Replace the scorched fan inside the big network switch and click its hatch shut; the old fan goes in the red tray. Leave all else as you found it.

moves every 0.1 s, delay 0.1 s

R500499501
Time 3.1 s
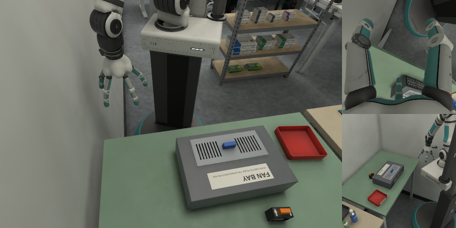C550 R455622382500600500598500478158t500410647i585472647m553573647r447573647l415472647e488477432

Ri502499499l498499499
Ri510497495l490497495
Ri519494489l481494489
Ri518494489l482494489
Ri516495489l484495489
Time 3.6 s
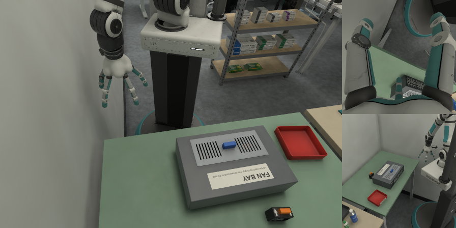C550 R455622382500600500598500478158t500410647i598468640m553573647r447573647l402468640e488476432

Ri512496491l488496491
hold
hold
R500498500
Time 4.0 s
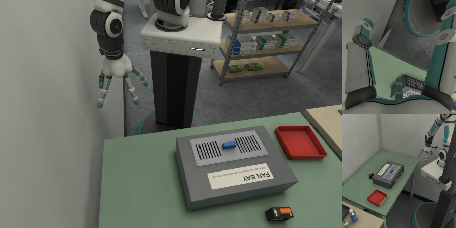C550 R455622382500600500598500478158t500410647i612463630m553573647r447573647l388463630e488476432

R500490500500503500500t500504500m498497500r502497500
R503480499500507500500t500507500m496494500r504494500
R512473494500511500500t500510500m494492500r506492500
R523472488500515500500t500510500m494492500r506492500
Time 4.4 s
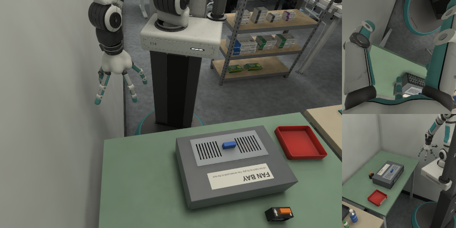C550 R456616382500600500596500471153t500416647i613463629m550568647r450568647l387463629e491475435

R535481481500516500500t500509500m494492500r506492500
R543492476500516499500t500507500m494491500r506491500
R545499474500515499500t500505500m494491500r506491500
R545501474500515499500t500505500m494491500r506491500
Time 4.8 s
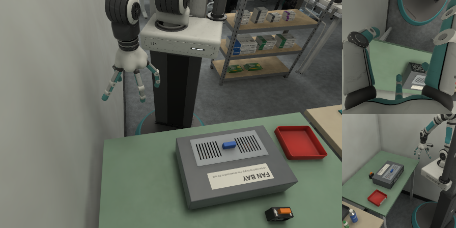C550 R470609374499600500587501451131t500426647i613463629m543559647r457559647l387463629e497474441

R546502474499515499500t500506500m493491500r507491500
R546502474499514499500t500507500m493491500r507491500
R546501474500514499500t500508500m493491500r507491500
R546501474500515499500t500508500m493491500r507491500
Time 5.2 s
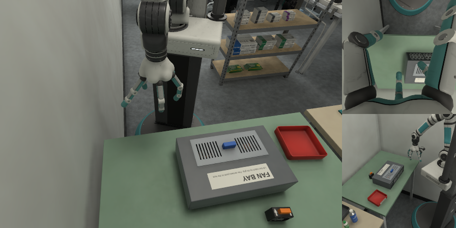C550 R493610361499600500572501431106t500434647i613463629m534547647r466547647l387463629e499475434

R546501474499515499500t500508500m493491500r507491500
R546501474499514499500t500508500m493491500r507491500
R546501474499514499500t500509500m493490500r507490500
R546502474500515499500t500510500m493490500r507490500
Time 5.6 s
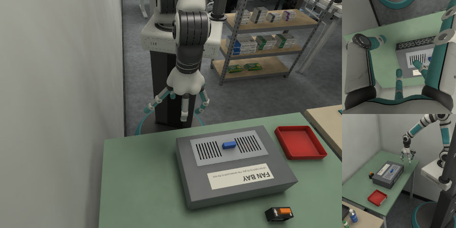C550 R514610349499600500555501416082t500444647i613463629m527537647r473537647l387463629e504478424

R546501474500515499500t500510500m493490500r507490500
R545501474499514499500t500511500m493490500r507490500
R545501474499514499500t500511499m493490499r507490499
R543501476500514499500t500511499m496495499r504495499
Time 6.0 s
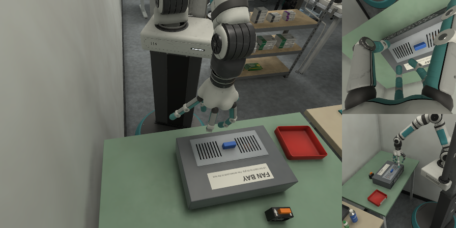C550 R535611337499600500534500406055t500457647i613463629m518525647r482525647l387463629e511482413

R535500481500512499500t500511500m497495500r503495500
R526500486499508499500t500511500m498497500r502497500
R515499492499505499500t500509500m500499500r500499500
R507499497t500508496i499501501m494492496r506492496l501500501
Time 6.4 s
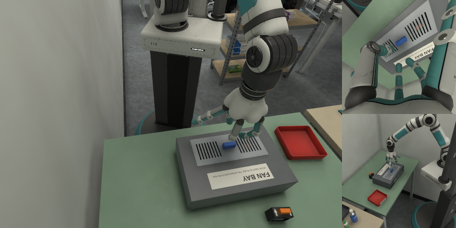C550 R549611328500600500519500402037t500471647i613463629m515520647r485520647l387463629e518488405

R502499499500501500500t500501500i500500499m499499500r501500500l500500499
Rt500502501i500500499
Rt500506498i499500501m497496498r503496498l501500500
Rt500499501i501500499m501502501r499501501l498499498
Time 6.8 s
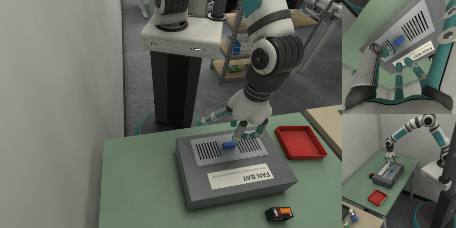C550 R551611328500600501517501401030t500475646i612464629m513518646r487518646l390464632e519489404

Rt500499500m501501500r499501500
Rt500498502m503504502r497503502l496499496
Rr498502501l496499496
hold
hold
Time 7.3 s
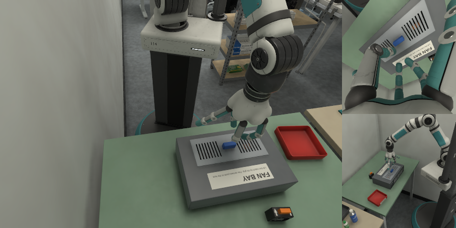C550 R551611328500600500517501402031t500476647i612464629m514519647r486519647l390464632e519489404

hold
hold
R499498502
hold
R499498502
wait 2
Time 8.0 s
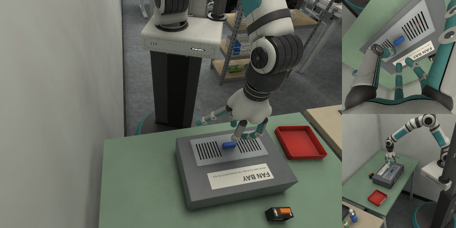C550 R550611328500600500517501402032t500476647i613464629m514519647r486519647l390464632e519489405

R500510503
R500522504499499500500
R501533505
R502539506t500502500m499498500r501498500l497499497
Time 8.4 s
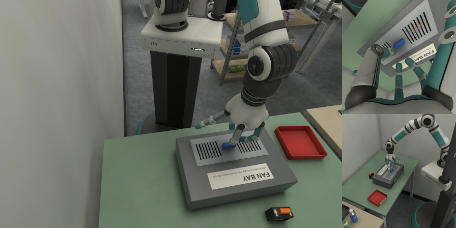C550 R551618329500600500518500402032t500476647i613464629m514519647r486519647l390464632e520490403

R501537505t500505500m497495500r503496500
R499528503
R499517502499500499500t500505500m496495500r504495500
R499508501t500505500m496495500r504495500
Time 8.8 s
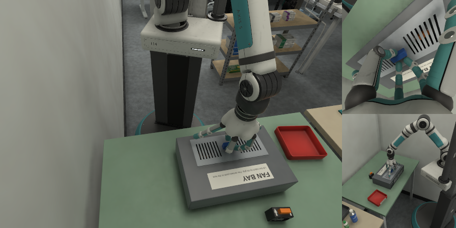C550 R551633330500600500518500402023t500481647i613464629m512515647r488516647l390464631e524496396

R499502501t500505500m496495500r504495500
Rt500505500m496495499r504495499
Rt500507496i500500501m496493496r504494496l498500498
Rt500520486i498500502m489483487r511484487l501500501
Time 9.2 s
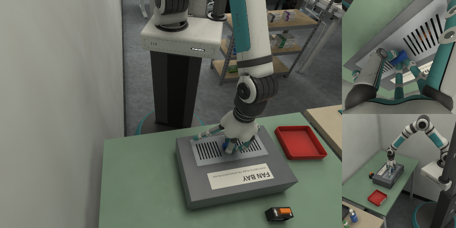C550 R551634330500600499518499402015t500484648i613464629m509513648r491513648l390464631e524497395

Rt500530475i495501505m483475477r517475478l503501503
R499496501t500532473i494502505m482474475r517474476l506502505
R499492501i494502505m483474476r516474477l507502505
R500488501t500531475i494502505l506502505
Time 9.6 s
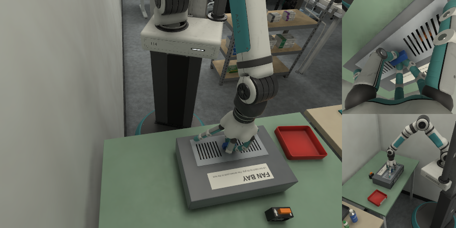C550 R551635330500600500518499402011t500486645i608465633m507512646r493512646l394465635e524497395

R499486501i494502505m484473477l506502504
R499490502i494502504l506502504
R500491501i494502504l504501502
R500492500i494502504l504502502
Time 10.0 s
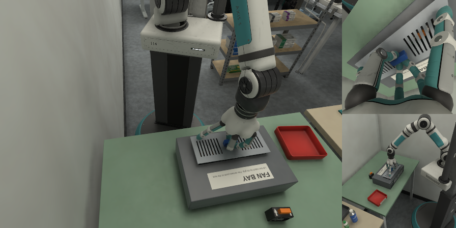C550 R551630330500600499518499402011t500487645i601467639m507512646r493512646l402468641e523495397

R499494501i493502504m485473477r515473478l504502502
R499496501l505502503
Rl506502503
Ri496501502
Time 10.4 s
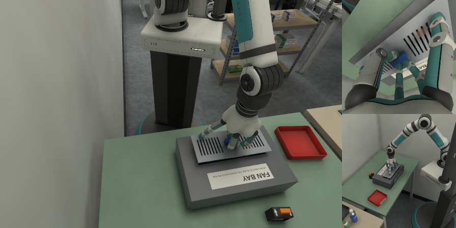C550 R551628330500600499518499402011t500487645i594469643m507512646r493512646l406470643e523494398

hold
hold
Ri498501501m485472476
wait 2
R501498493
R503498482i499500500m486472476r514473477l501500500
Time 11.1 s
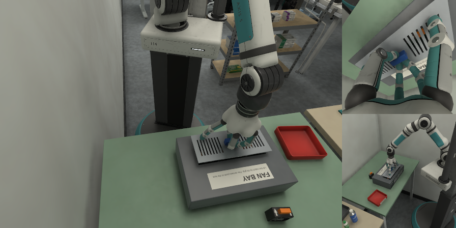C550 R551628330500600499518499402011t500487645i590471645m507512646r493512646l410471645e523494398

R505499468
R507500459499499500500
R507500459
R506501465
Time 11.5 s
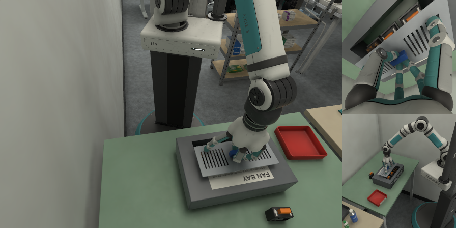C550 R553628319500600499518499402011t500486645i589471645m507511646r493512646l411471645e524501391

R504504477
R502509488t500524483m488478484r512479485
R500508496t500509495m496492495r504492495
R500505500t500499500m500501500r500501500
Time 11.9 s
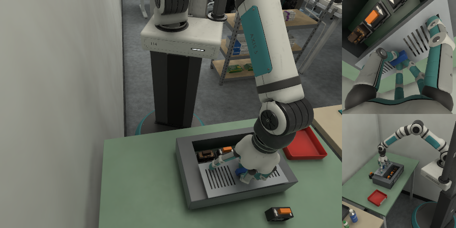C550 R556630305500600499519499402011t500486645i589471645m507511646r493512646l411471645e526510384

hold
Rt500500499m500500499r500500499
Rt500500499m501500499r499500499
Rt500498499i502500499m502502499r498502499l498500499
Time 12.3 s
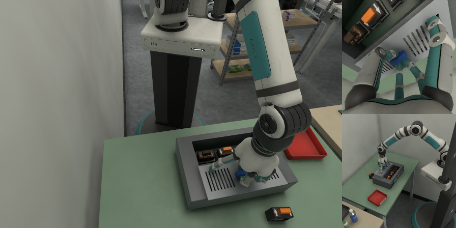C550 R556633304500600498519498402016t500484646i589471645m508514647r492514646l411471645e526511383

R499499501t500493500i509497495m506506500r494506500l491497495
Rt500491500i513496492m506506500l487496493
Rt500494501i513496492l483494490
Rt500499501i512496492
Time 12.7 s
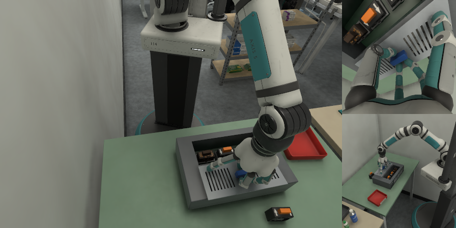C550 R556633304500600498519498402030t500476646i598468640m513518646r487518646l401468640e526511383

R499494501t500501501i509497494m501500501l490497492
R499486501i507498494l494498495
R496480505500500501500i506498495
R492478511500500503500m499499500l496499496
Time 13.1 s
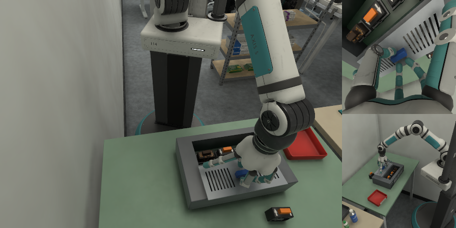C550 R556629304500600498519499402032t500476647i609465632m514519647r486520646l390464632e526509384

R485484520499500505500t500502500m498498500r501498501
R476495530499500508500t500506497i499500501m496495497r502496498l501500500
R472501535499501510500t500501500i500500499m499499500r500499500l499500499
R472502535499501511500i500500499r500499500
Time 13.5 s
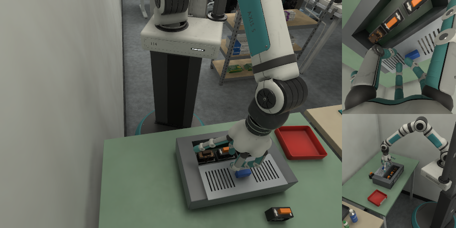C550 R548625314490600497519499402025t500480645i612463630m512516646r487517646l388464630e524501391

R476502530499500510500i501500499
R482501523499500507500
R488500515499500504500
R493500509500500503500
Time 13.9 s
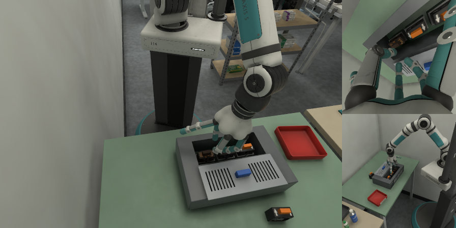C550 R538626326478597495518499402028t500478647i613463629m513517647r487518646l387464629e523495397

hold
R499499502
hold
hold
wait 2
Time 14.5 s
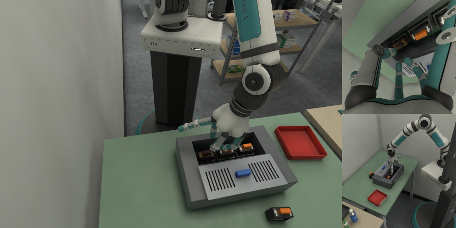C550 R537626327476597496518500402028t500478647i613463629m513517647r487518646l387464629e523494398

hold
R497507500
R495515500
R494522500
R493526500t500502500m499498500r501499500
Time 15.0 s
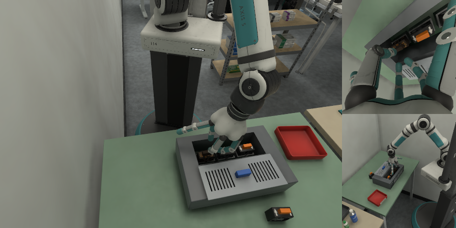C550 R536630327476597496518500402028t500478647i613463629m513517647r487518646l387464629e523496396

R493524500t500505500m497496500r503496500
R494519500m497495500
R496512501t500505500m496495500r503496500
R498505501t500505500m496495499r503496500
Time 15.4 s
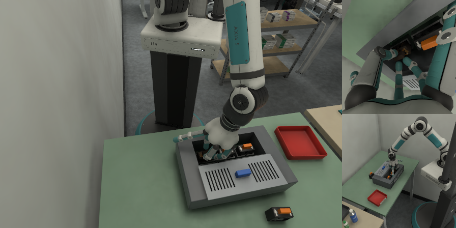C550 R533641326476597496518500402019t500482647i613463629m510514647r489514647l387464629e524501391

R499501502t500505500m496495499r503496500
Rt500505500m496495500r503496500
Rt500500499m500499500r503496500
R499500501t500513492i497501502m493490493r507490493l503500503
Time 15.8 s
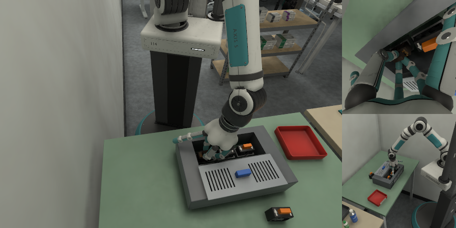C550 R533641327476597496518500402012t500486648i613463629m507511648r492511648l387464629e524502390

R499499501t500526481i494502505m487481483r514481484l505501505
R499491501t500534472i494502505m482474475r518475476l506502505
R499481501i494502505r517477477l506502505
R499473502i494502505m483475477r516476478l506502505
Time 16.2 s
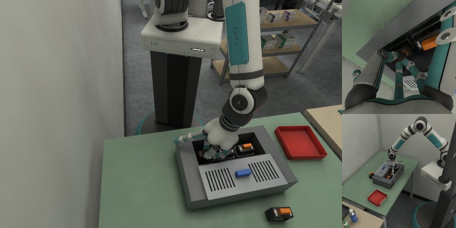C550 R533639326476597496519500402007t500488646i608465633m506509646r494509646l392465634e524501391

R500466502t500532474i494502505l506502505
R501456502i494502504l506502505
R504450502500499500500i494502504l506502504
R516457505500495499500i493502504m484474477l503501502
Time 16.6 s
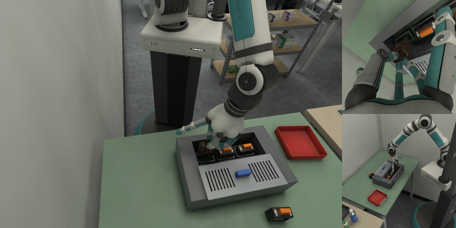C550 R534623327476597495519500402007t500488646i600467639m506509646r494509646l398467639e521494398

R530469509501492499500i493502504
R543484511501489499500i493502504l503501502
R550495512501486499500i493502503
R552499514501486499500
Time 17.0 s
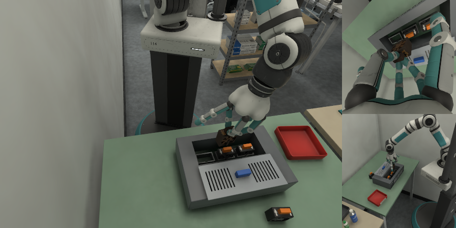C550 R546612330478597493530500405007t500488646i594470643m506509646r494509646l401468641e523489406

R552499514501486499500
R552498514500485498500
R552499514500486498500
R552499514500486499500
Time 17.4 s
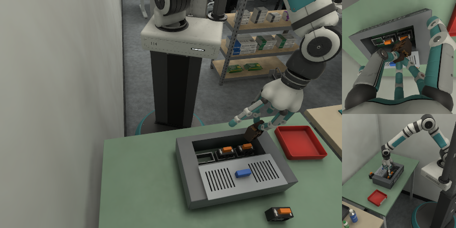C550 R573612336482598489553500415007t500488646i589471645m506509646r494509646l404469642e532491408

R552499514500485499500
R551499514500485499500
R551498514500486499500
R552498514500486499500
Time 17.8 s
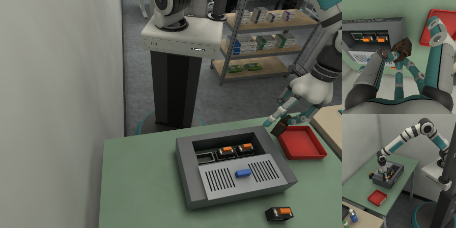C550 R597612342485598486571500429007t500488646i589471645m506509646r494509646l404469642e542495410

R552499514499485499500m485473476r515475478
R552499514499485499500
R552500514499486500500
R551504513499485500500
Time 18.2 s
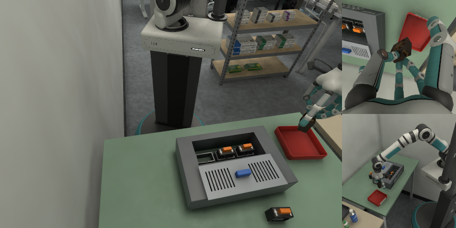C550 R621612347489598482585500447007t500488646i589471645m506509646r494509646l404469642e553502412

R548510512499483500500
R539522510499483500500
R528532508498483500500
R515534505498486500500
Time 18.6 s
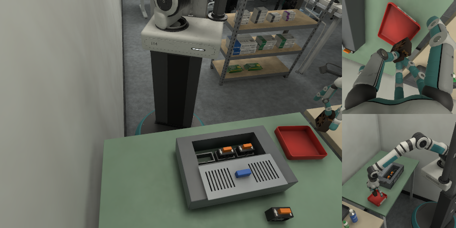C550 R641619352493597479595501470007t500488646i589471645m506509646r494509646l404469642e564513413

R506529503499490499500
R501519501499494499500
R499509501499497500500
R498502501500499500500
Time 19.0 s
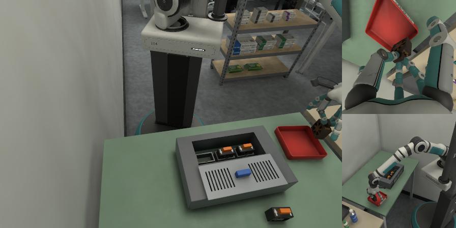C550 R644631353496597476599500483007t500488646i589471645m506509646r494509646l404469642e568520412

hold
hold
Rm486473476r514475477
hold
hold
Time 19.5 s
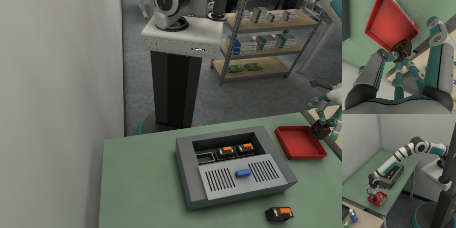C550 R644631353496597476599500483007t500488646i589471645m506509646r494509646l404469642e569520412

hold
R491502501
R483506500
R482513500501500500500
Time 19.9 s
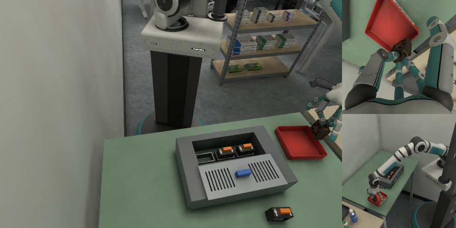C550 R643632353496597476599500483007t500488646i589471645m506509646r494509646l404469642e568519412

R485519501t501532474r513475478
R491522501
R497520501t501525482m488479483r511480484
R499513501t500509495m496492495r504493495
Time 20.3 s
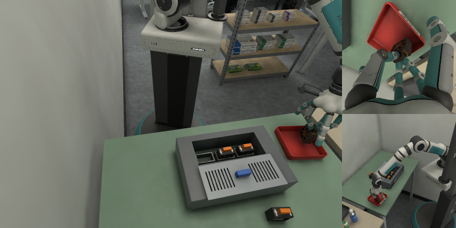C550 R637640352496597477599500483007t500488646i589471645m506509646r494509646l404469642e567520410

R500506501t500499500m501500500r500501500
hold
Rm501500500r500500499
Rt500500499m500500499r500500499
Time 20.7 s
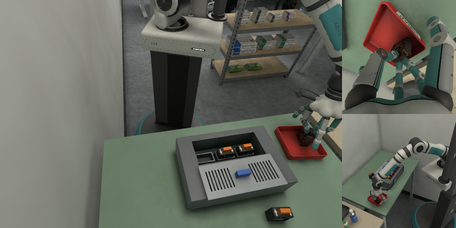C550 R637644352496597477599500483011t500485646i589471645m507510646r493511646l404469642e568522410

Rt500498499i503499499m502503499r498502499l498499499
Rt500493500i510497495m506507500r495506500l493498495
Rt500491500i513496493m507508500l489496492
Rt500495501i513496492m506506501l491497493
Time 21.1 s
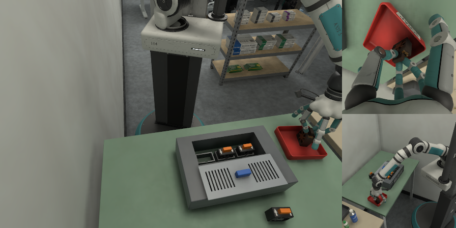C550 R637644353496597477599500483019t500481646i594469642m509514645r490514645l400468640e568522410

R499499500i512496491m504505502r498502501
R499493500500499500500i510497492m503504502
R499483501500497500500t500501500i508498494m503503502l496499496
R499467501502491501500m501500501l496499496
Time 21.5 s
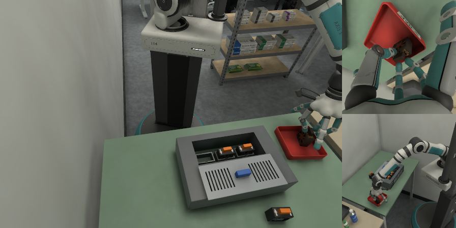C550 R637642352496597477599500485029t500478647i608465633m514519647r487517646l392465634e568522410

R498453500505482501500i503499497m499498500
R492452493506475501500l494498494
R485461485506473500500l493498494
R475477475505473500500
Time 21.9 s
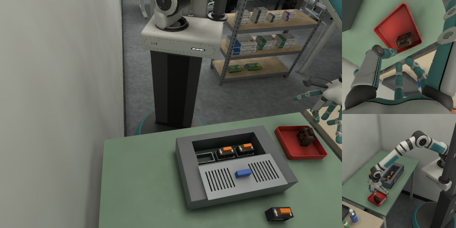C550 R635624350501599483599502515028t500478647i612464630m514518647r487517646l392465633e562512411

R467491466505473500500l496499496
R463499461505474499500i500500501
R461502460504474498500l498499498
R461502461503474497500i500500501m499500500l498499498
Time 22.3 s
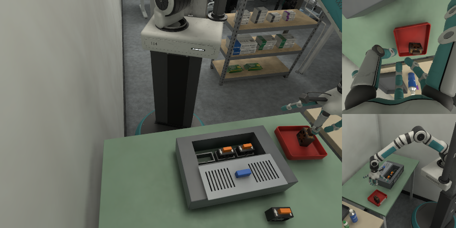C550 R620620335507599493585498552028t500478647i613463629m513518647r487517646l389464631e552508403

R461502461502475497500l497499497
R461502461502475497500l499500499
R461502461502474496500i501499499
R461502461501474495500
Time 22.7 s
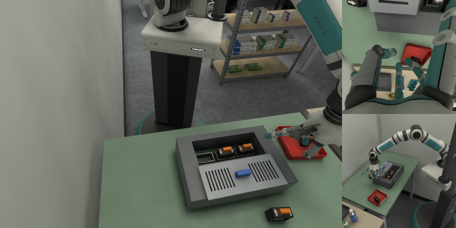C550 R604622317514599501559491581027t500478647i611464631m513518647r487517646l387464629e544511392

R461502462500475495500
R462502462500475495500i501500499
R462502462500475494500
R466502466500478494500
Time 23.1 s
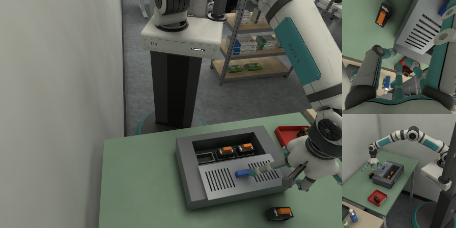C550 R587623300520598509523487597027t500478647i613463629m512518647r487517646l387464629e535520381

R473501474500483495500
R482500484499489497500
R490499492499494498500
R496498497
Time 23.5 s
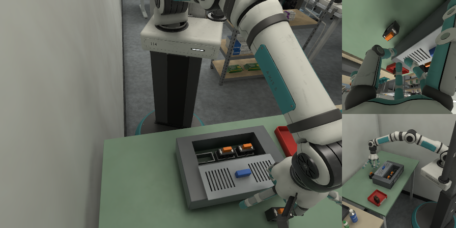C550 R577624289524596514499486599027t500478647i613463629m512518647r487517646l387464629e529531373

R498499500500499500500
hold
hold
hold
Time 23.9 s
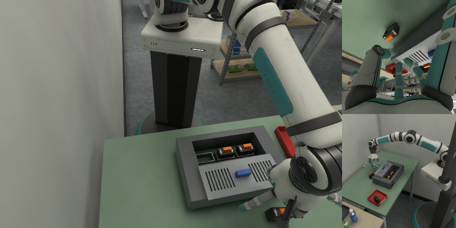C550 R576624289524596514497486599027t500478647i613463629m512518647r487517646l387464629e528533372

B504502500
B512508500
B520514500
R501501499 B521514500
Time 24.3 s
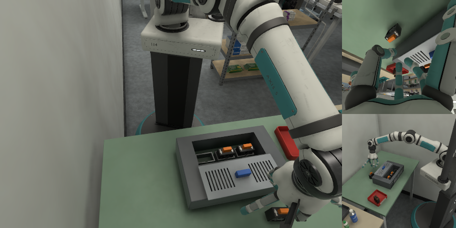C550 R577623285524596514498486599027t500478647i613463629m512518647r487517646l387464629e529533369

B515509500
hold
hold
hold
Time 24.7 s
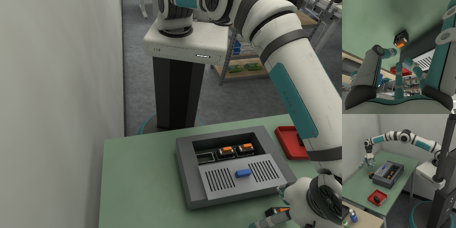C550 R580624279524596514497486599027t500478647i613463629m512518647r487517646l387464629e532532362

hold
hold
hold
hold
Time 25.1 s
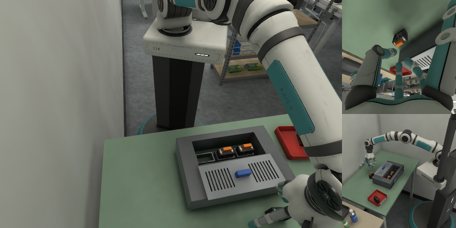C550 R579624279524596514498486599027t500478647i613463629m512518647r487517646l387464629e532533362

hold
hold
hold
R501508503
R503519504
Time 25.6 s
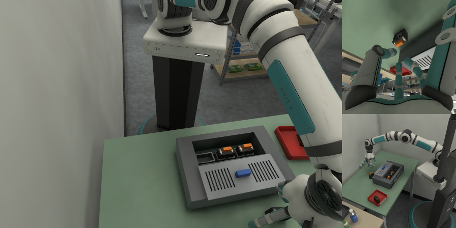C550 R579624279524596514498486599027t500478647i613463629m512518647r487517646l387464629e532533362

R505530506
R506535507t500502500m499498500r501499500
R505532507t500505500m497495500r503496500
R504524505t500505500
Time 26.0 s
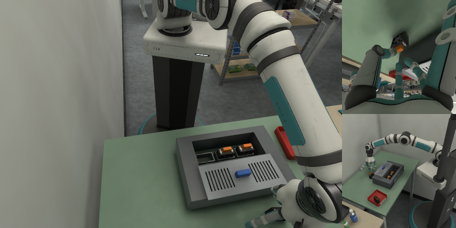C550 R582636281524596514497486599027t500479647i613463629m512518647r487517646l387464629e534538361

R503514503t500505500m497495500r503496500
R501507502t500505500m497495500r503496500
R500501502t500505500m497495500r503496500
Rt500505500m496495500r503496500
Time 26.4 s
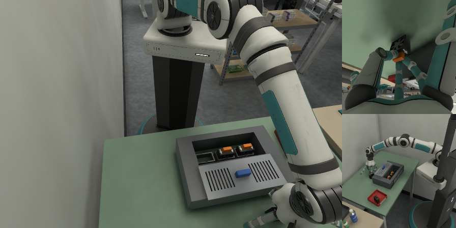C550 R583644282524596514497486599015t500485647i613463629m509512647r491513647l387464629e535542361

Rt500506496i499500501m496494496r504495496l501500501
Rt500519486i496501504m489485487r511485488l504501504
R499498501t500530475i494502505m483476477r516477479l506502505
R499489501t500533473i494502506m482475476r517476478l507502506
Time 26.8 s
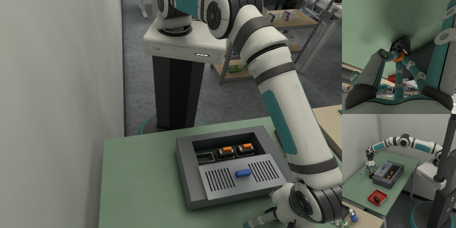C550 R584644282524596514498486599009t500487646i612463630m507510647r493511646l388464630e535542361

R499480501500501500500i494502505m483475477r516476479l506502505
R499476502500505501500t500531474i494502505m484475477l506502505
R499475502501511503500i494502505r515476479l506502505
R500469502502521506500i494502504l506502504
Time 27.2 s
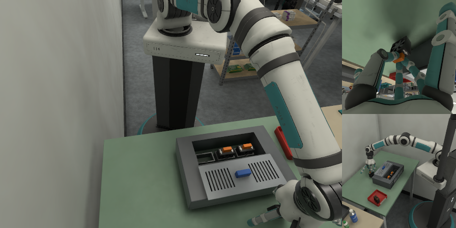C550 R583638282523596513501486599007t500488645i605466636m506509646r494510645l395466636e535537362

R500462501502529509500l503501502
R500458502502533509500
R499458502502534509500i496501502l503501502
R497462504501534508500i495502503m485475477
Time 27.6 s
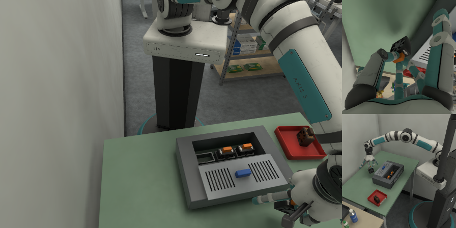C550 R584623282517598508542486590007t500488645i599468640m506509646r494510645l401468640e535527366

R495466507500534508500
R489473512499535507500i495502502r514476479
R483481517498535506500
R477490523498535506500i497501501
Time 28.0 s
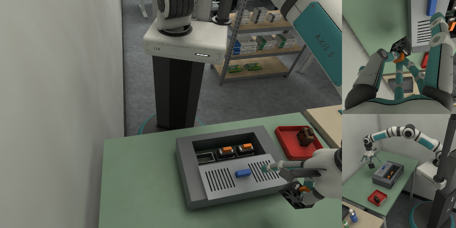C550 R582610284509600503579492561007t500488645i594469643m506509646r494510645l403469642e535515373

R473496526497535506500i497501501
R471499528496534505500
R471499529496534504500
R471500529495535503500m486474477
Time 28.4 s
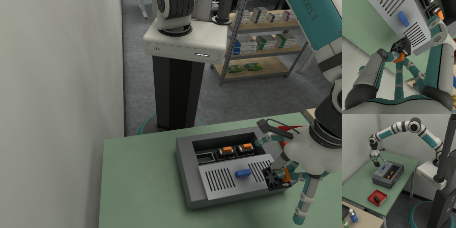C550 R569606295499600495600502506007t500488645i589471644m506509646r494510645l404469642e531501383

R471500529494535503500
R470500530493534503500
R470500529493534502500
R471500529492535502500
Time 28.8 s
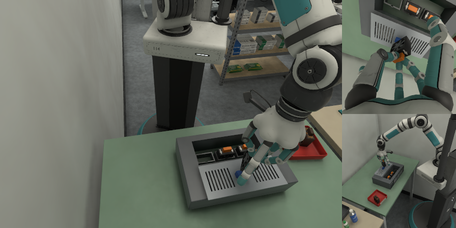C550 R558607306491599489592504460007t500488645i589471645m506509646r494510645l404469642e526491394

R471500529491535501500r513476480
R470500529490534500500
R470503528490533500500
R475512525490529500500
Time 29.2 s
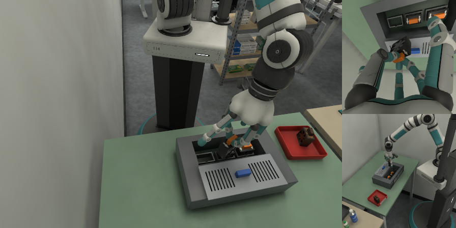C550 R543608320481597482553495416007t500488645i589471645m506509646r494510645l404469642e521484404

R480521520492523500500
R487528513495515500500
R493533507497508500500m487473478r513475480
R497532503
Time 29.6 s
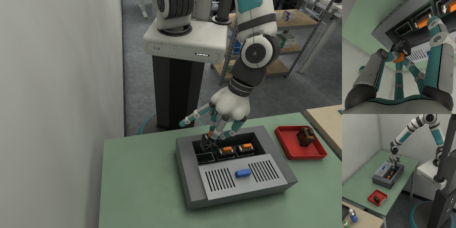C550 R534616328474594479521484404007t500488645i589471645m506509646r494510645l404469642e521483405

R499527502
R499517502
R500509501
hold
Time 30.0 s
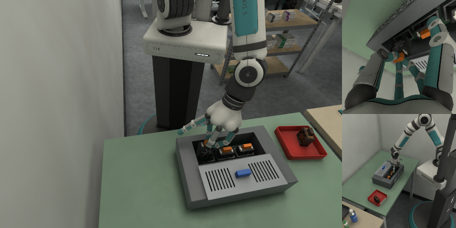C550 R534629329474594478519483403007t500488645i589471645m506509646r494510645l404469642e524488398

hold
hold
Rm487473477r512475480
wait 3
R499506501499501499500
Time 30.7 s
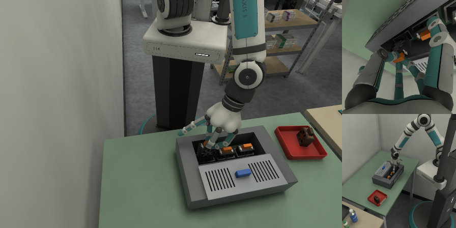C550 R534630329474594478519483403007t500488645i589471645m506509646r494510645l404469642e525488397

R499512501498502499500
R499510501
R500505501499500500500
R500502501m488473478r511475481
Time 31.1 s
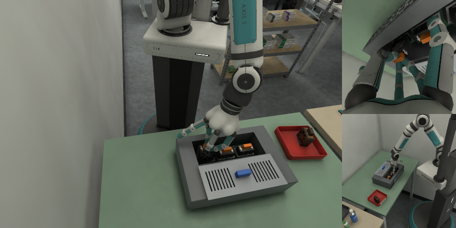C550 R534634328474594477517481403007t500488645i589471645m506509646r494510645l404469642e526490395

R500502502
R500501504
R501500504
R501500502501500500500
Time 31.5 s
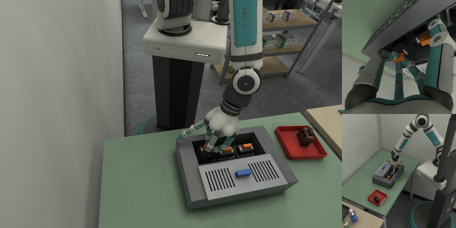C550 R534635329474594477517481403007t500488645i589471645m506509646r494510645l404469642e526491394

R499501500503500499500
R497503497506500498500
R497504495507500498500
R497505495507500498500
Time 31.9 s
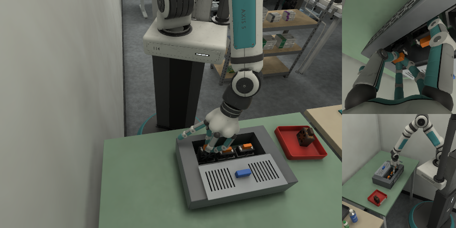C550 R534636328475595481517485403007t500488645i589471645m506509646r493509645l404469642e526492392

R498506496506500498500
R499507498
R499507501
R499506501
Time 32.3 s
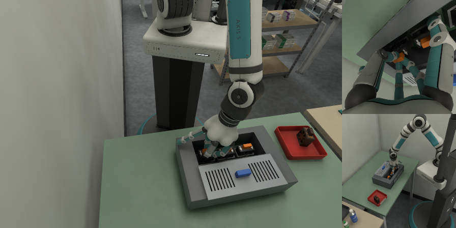C550 R533639327478597490517493402007t500488645i589471645m506509646r493509645l404469642e525495388

R499506501m489472478r510475481
R499504501
R500500501
hold
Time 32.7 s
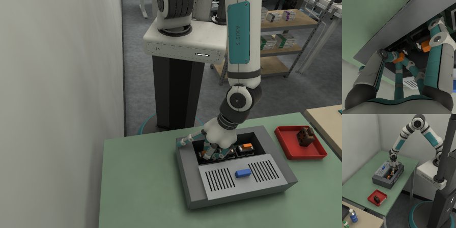C550 R533642326478597489517493402007t500488645i589471645m506509646r493509645l404469642e526496386

hold
Rt500525482m489480485r508480487
R499499501t500509495m497492496r503493497
Rt500499500m501500500r499500500
hold
Rt500500499m501500499r500500499
Rt500500499m501500499r500500499
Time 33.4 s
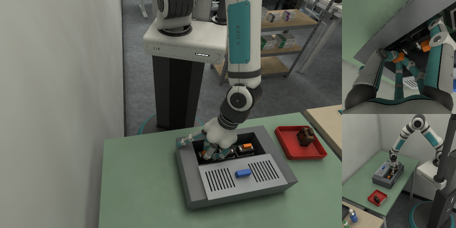C550 R533642326478597489517493402011t500485646i589471645m507511646r493511646l404469642e526496386

Rt500498500i503499499m502503500r498502500l498499499
Rt500493500i510497495m505507500r495506500l493498495
Rt500492500i513496493m506508500r494507501l489496492
R499493501t500495501i513496492m504505501r496505501l491497493
R499482501i512496491m502502501r498502501
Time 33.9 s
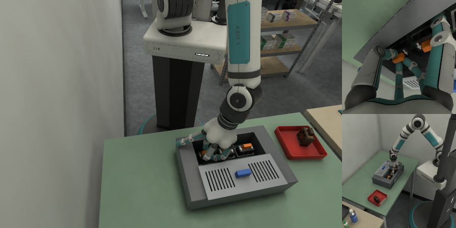C550 R533642326478597489517493402023t500480646i597469641m511515646r489515645l399467639e526496386

R500471500501500498500i510496492
R502461498503500495500t500501500i508497494l496499496
R509463490504499493500t500498500m501501500r499502500l496499496
R521475479504499492500t500498500i503499498
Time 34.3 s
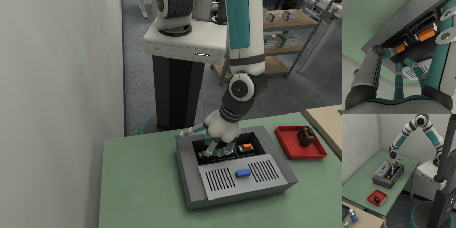C550 R534630326481598491517494402028t500478647i610464631m513518647r487518646l392465634e522490393

R530486470504499492500
R535491464504499492500
R533493467503500492500i501500499
R526495474502500494500
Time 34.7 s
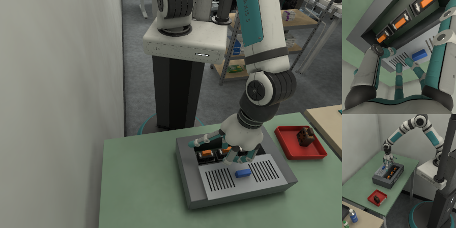C550 R547623313493600497518498402031t500476647i612464630m514519647r486519646l392465634e524494388

R517495483501499496500
R509497491500500497500i502499498
R503498496500500498500
hold
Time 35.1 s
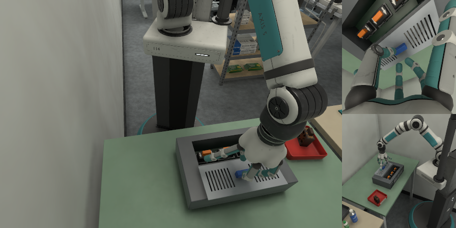C550 R556621305500600500518500402032t500476647i611464631m514519647r486519646l392465634e526499383

Ri501500499
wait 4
Ri502499498
hold
hold
R500508502i501500499
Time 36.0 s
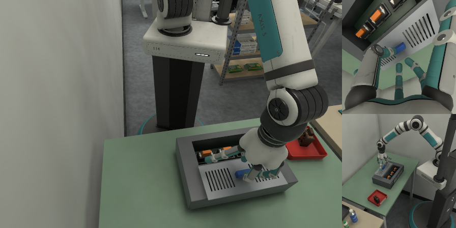C550 R556621304500600500518500402032t500476647i612463630m514519647r486519646l392465634e526499383

R501517502500499501500t500502500m499499500r501499500l495498495
R501522502t500506500m497496500r502496500
R500521502
R499515502t500506500m497496500r503496500
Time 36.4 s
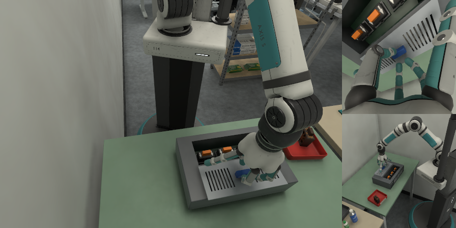C550 R556628304499600500519500402029t500478647i612464630m513518647r487519647l392465633e528503380

R499508501t500506500m497496500r503496500
Rt500506500m497496500r503496500
Rt500502500m497495500r503496500
Rt500507496m496495497r503495497
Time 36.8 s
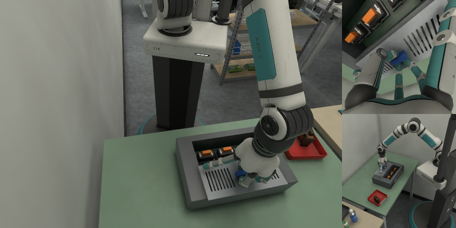C550 R556633304499600500519500402018t500485648i611464631m510514647r490514647l391465633e528505378

Rt500521486i499500501m489485488r510486489l499499499
R499499502t500532475i496501503m484477479r516478480l501500501
R499492504t500534472i493502506m483474477r517476478l504501503
R498486508499500500500i493502505r516476480l506502504
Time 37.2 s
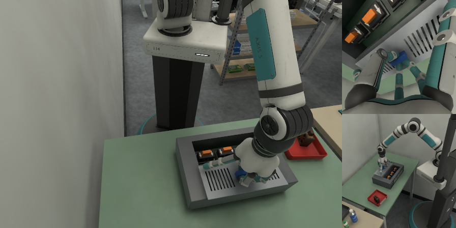C550 R556633304500600500519500402013t500487646i610464632m507512646r492512645l392465634e528505378

R495488520498500500500i494502505m485475478r515476480l506502504
R493494532497500500500i494502505l506502504
R491498541496500500500i494502504m486474478r514476480l506502504
R490500544495500500500i497501502l506502504
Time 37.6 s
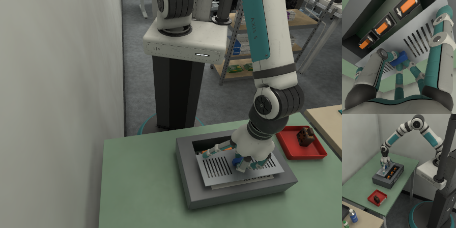C550 R554629315500600496519496402012t500487646i602467639m507512646r493512645l400467639e527498385

R492500537496500500500i498501501l507502504
R494499527498500500500i497501502l506502503
R496499516499501500500
R497500508i496501502r513475480l504502502
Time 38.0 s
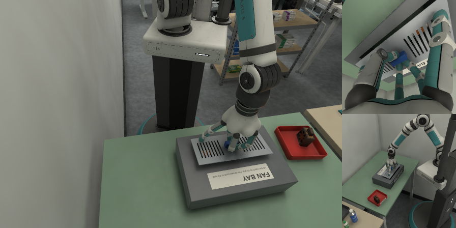C550 R551629329500600491519491402012t500487646i597468641m507512646r493512645l407470643e525490395

R498499504
hold
Ri498501501m487473478l502500501
R500499501i497501501
hold
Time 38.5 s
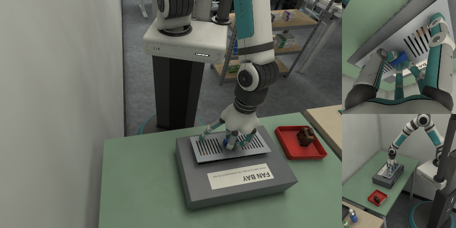C550 R551629330499600491518491402012t500487646i593470643m507512646r492512645l410471645e524489396

Ri497501501
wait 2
R499502501500499500500
R499506501501498500500i499500501m488472478r512475480
R499506500
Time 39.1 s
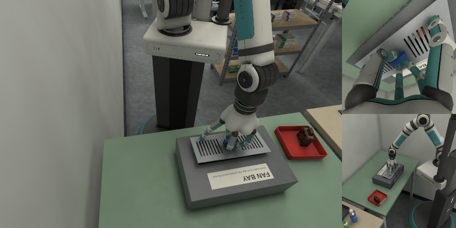C550 R551630330499600491519492402012t500487646i590471645m507512646r492512645l411471645e524489395

R500503500
R501500502
R502499503
R501500502500500499500
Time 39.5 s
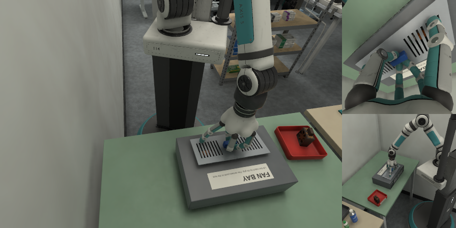C550 R552632330499600492520492402012t500487646i589471645m507512646r492512645l411471645e525490394

R499502502501500498500
R498502503
R497500504m489472478r511474481
R498500503503500500500
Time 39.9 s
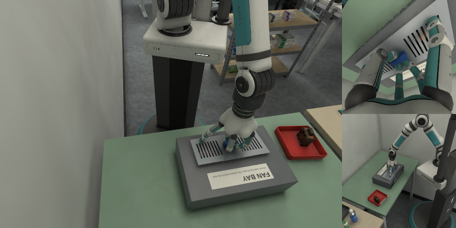C550 R551633331501600493520493402012t500487646i589471645m507512646r492512645l411471645e525491393

R499502500506500501500
R500504499506500501500
R500504499505500501500
R499505500
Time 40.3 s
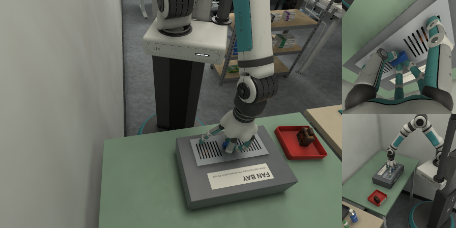C550 R551635330500600500520500402012t500487646i589471645m507512646r492512645l411471645e526493391

R499507501
R499511501500500500500m490472479r510475481
R499514501m484476479r516477480
R499516502
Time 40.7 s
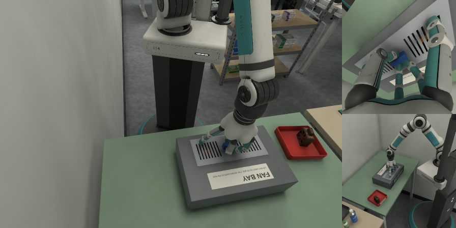C550 R551635330500600501519502402011t500487646i589471645m507512645r492512645l411471645e526494389

R499517502
R499517501
hold
hold
R499511501
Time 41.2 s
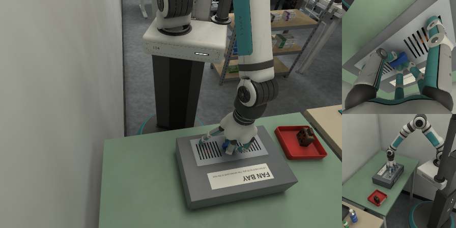C550 R551636330500600501520501402011t500488645i589471645m505512645r494512644l411471645e526495388

R499506501
R499501501
R499497501
R499497501
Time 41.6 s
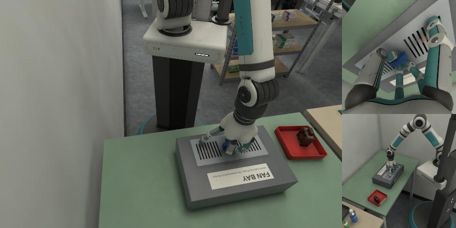C550 R551635330500600502520502402011t500487645i589471645m505513645r494513645l411471645e526494389

R499497501
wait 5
R499498501t500518489m492486491r508487491
R499499501t500500499m500499500r500499500
Rt500499500m500501500r500501500
R499500501
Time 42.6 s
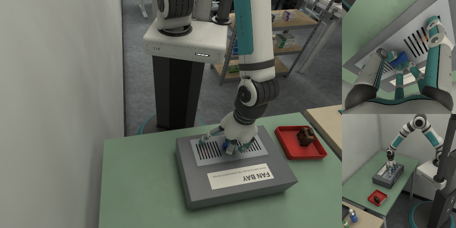C550 R551635330500600502520502402012t500487646i589471645m506513645r494513645l411471645e526494389

Rt500500499m500500499r500500499
Rm500500499r499500499
Rt500496500i502500499m503503500r497503500l498500499
Rt500492500i512496493m505504500r495504501l488496493
Rt500492500i518494489m506505501l484495491
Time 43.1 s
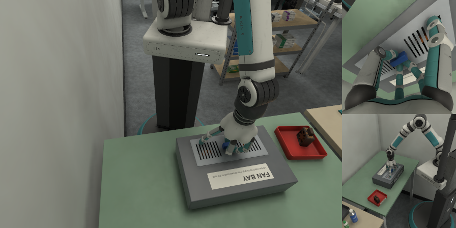C550 R551635330500600502520502402020t500482646i590471645m508516645r491516645l410471645e526494389

Rt500495501i518494488m505503501r496503501l484495490
R499495501l488496491
R499487501t500500501i506498495l494498495
R499475502t500496500i504499496m503504500r497504500
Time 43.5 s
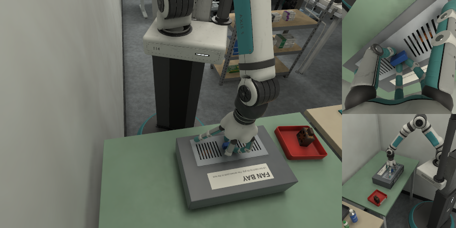C550 R551634330500600502520502402031t500476647i609464633m513519646r487519646l393465635e526494389

R499463502t500493500i503499497m505506500r495506500l496499497
R498459508t500490500i503499497m506508500r493508500l496499496
R496462518t500489500m507509500r493509500
R495469528t500489500m507510500r493510500l496499496
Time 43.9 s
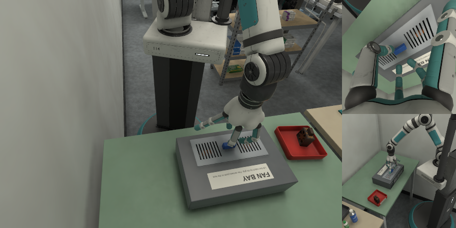C550 R551619332500600502520502402047t500468647i610464632m518525646r482525646l390464632e522487398

R493476535t500491500i503499497m506508500r494508500
R493483535
R494488527
R496492517
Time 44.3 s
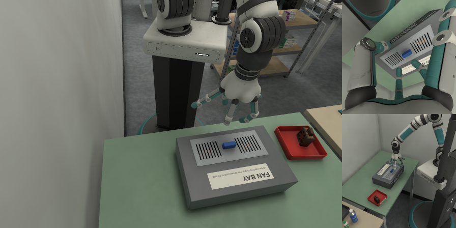C550 R548609346500600501520501402069t500458647i611464631m525534646r475534646l389464631e517479413

R498495509
R499497505
hold
hold
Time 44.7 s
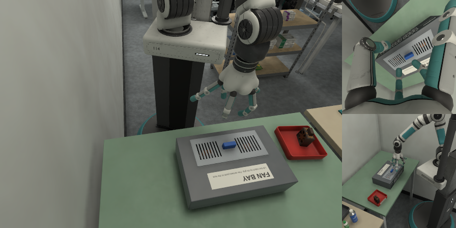C550 R548607350500600502520502402070t500457647i611464631m525535646r475535646l389464631e515477418

hold
hold
hold
hold
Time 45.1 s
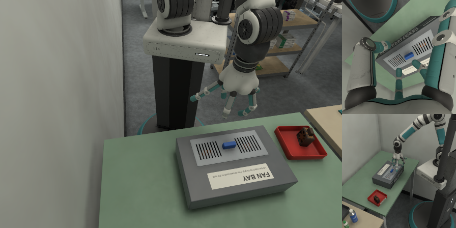C550 R548607350500600502520502402070t500457647i611464631m525535646r475535646l389464631e515477418

hold
hold
hold
hold
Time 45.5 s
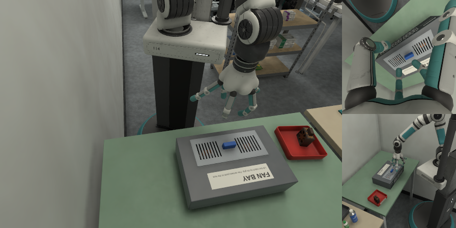C550 R548607350500600502520502402070t500457647i611464631m525535646r475535646l389464631e515477418

done
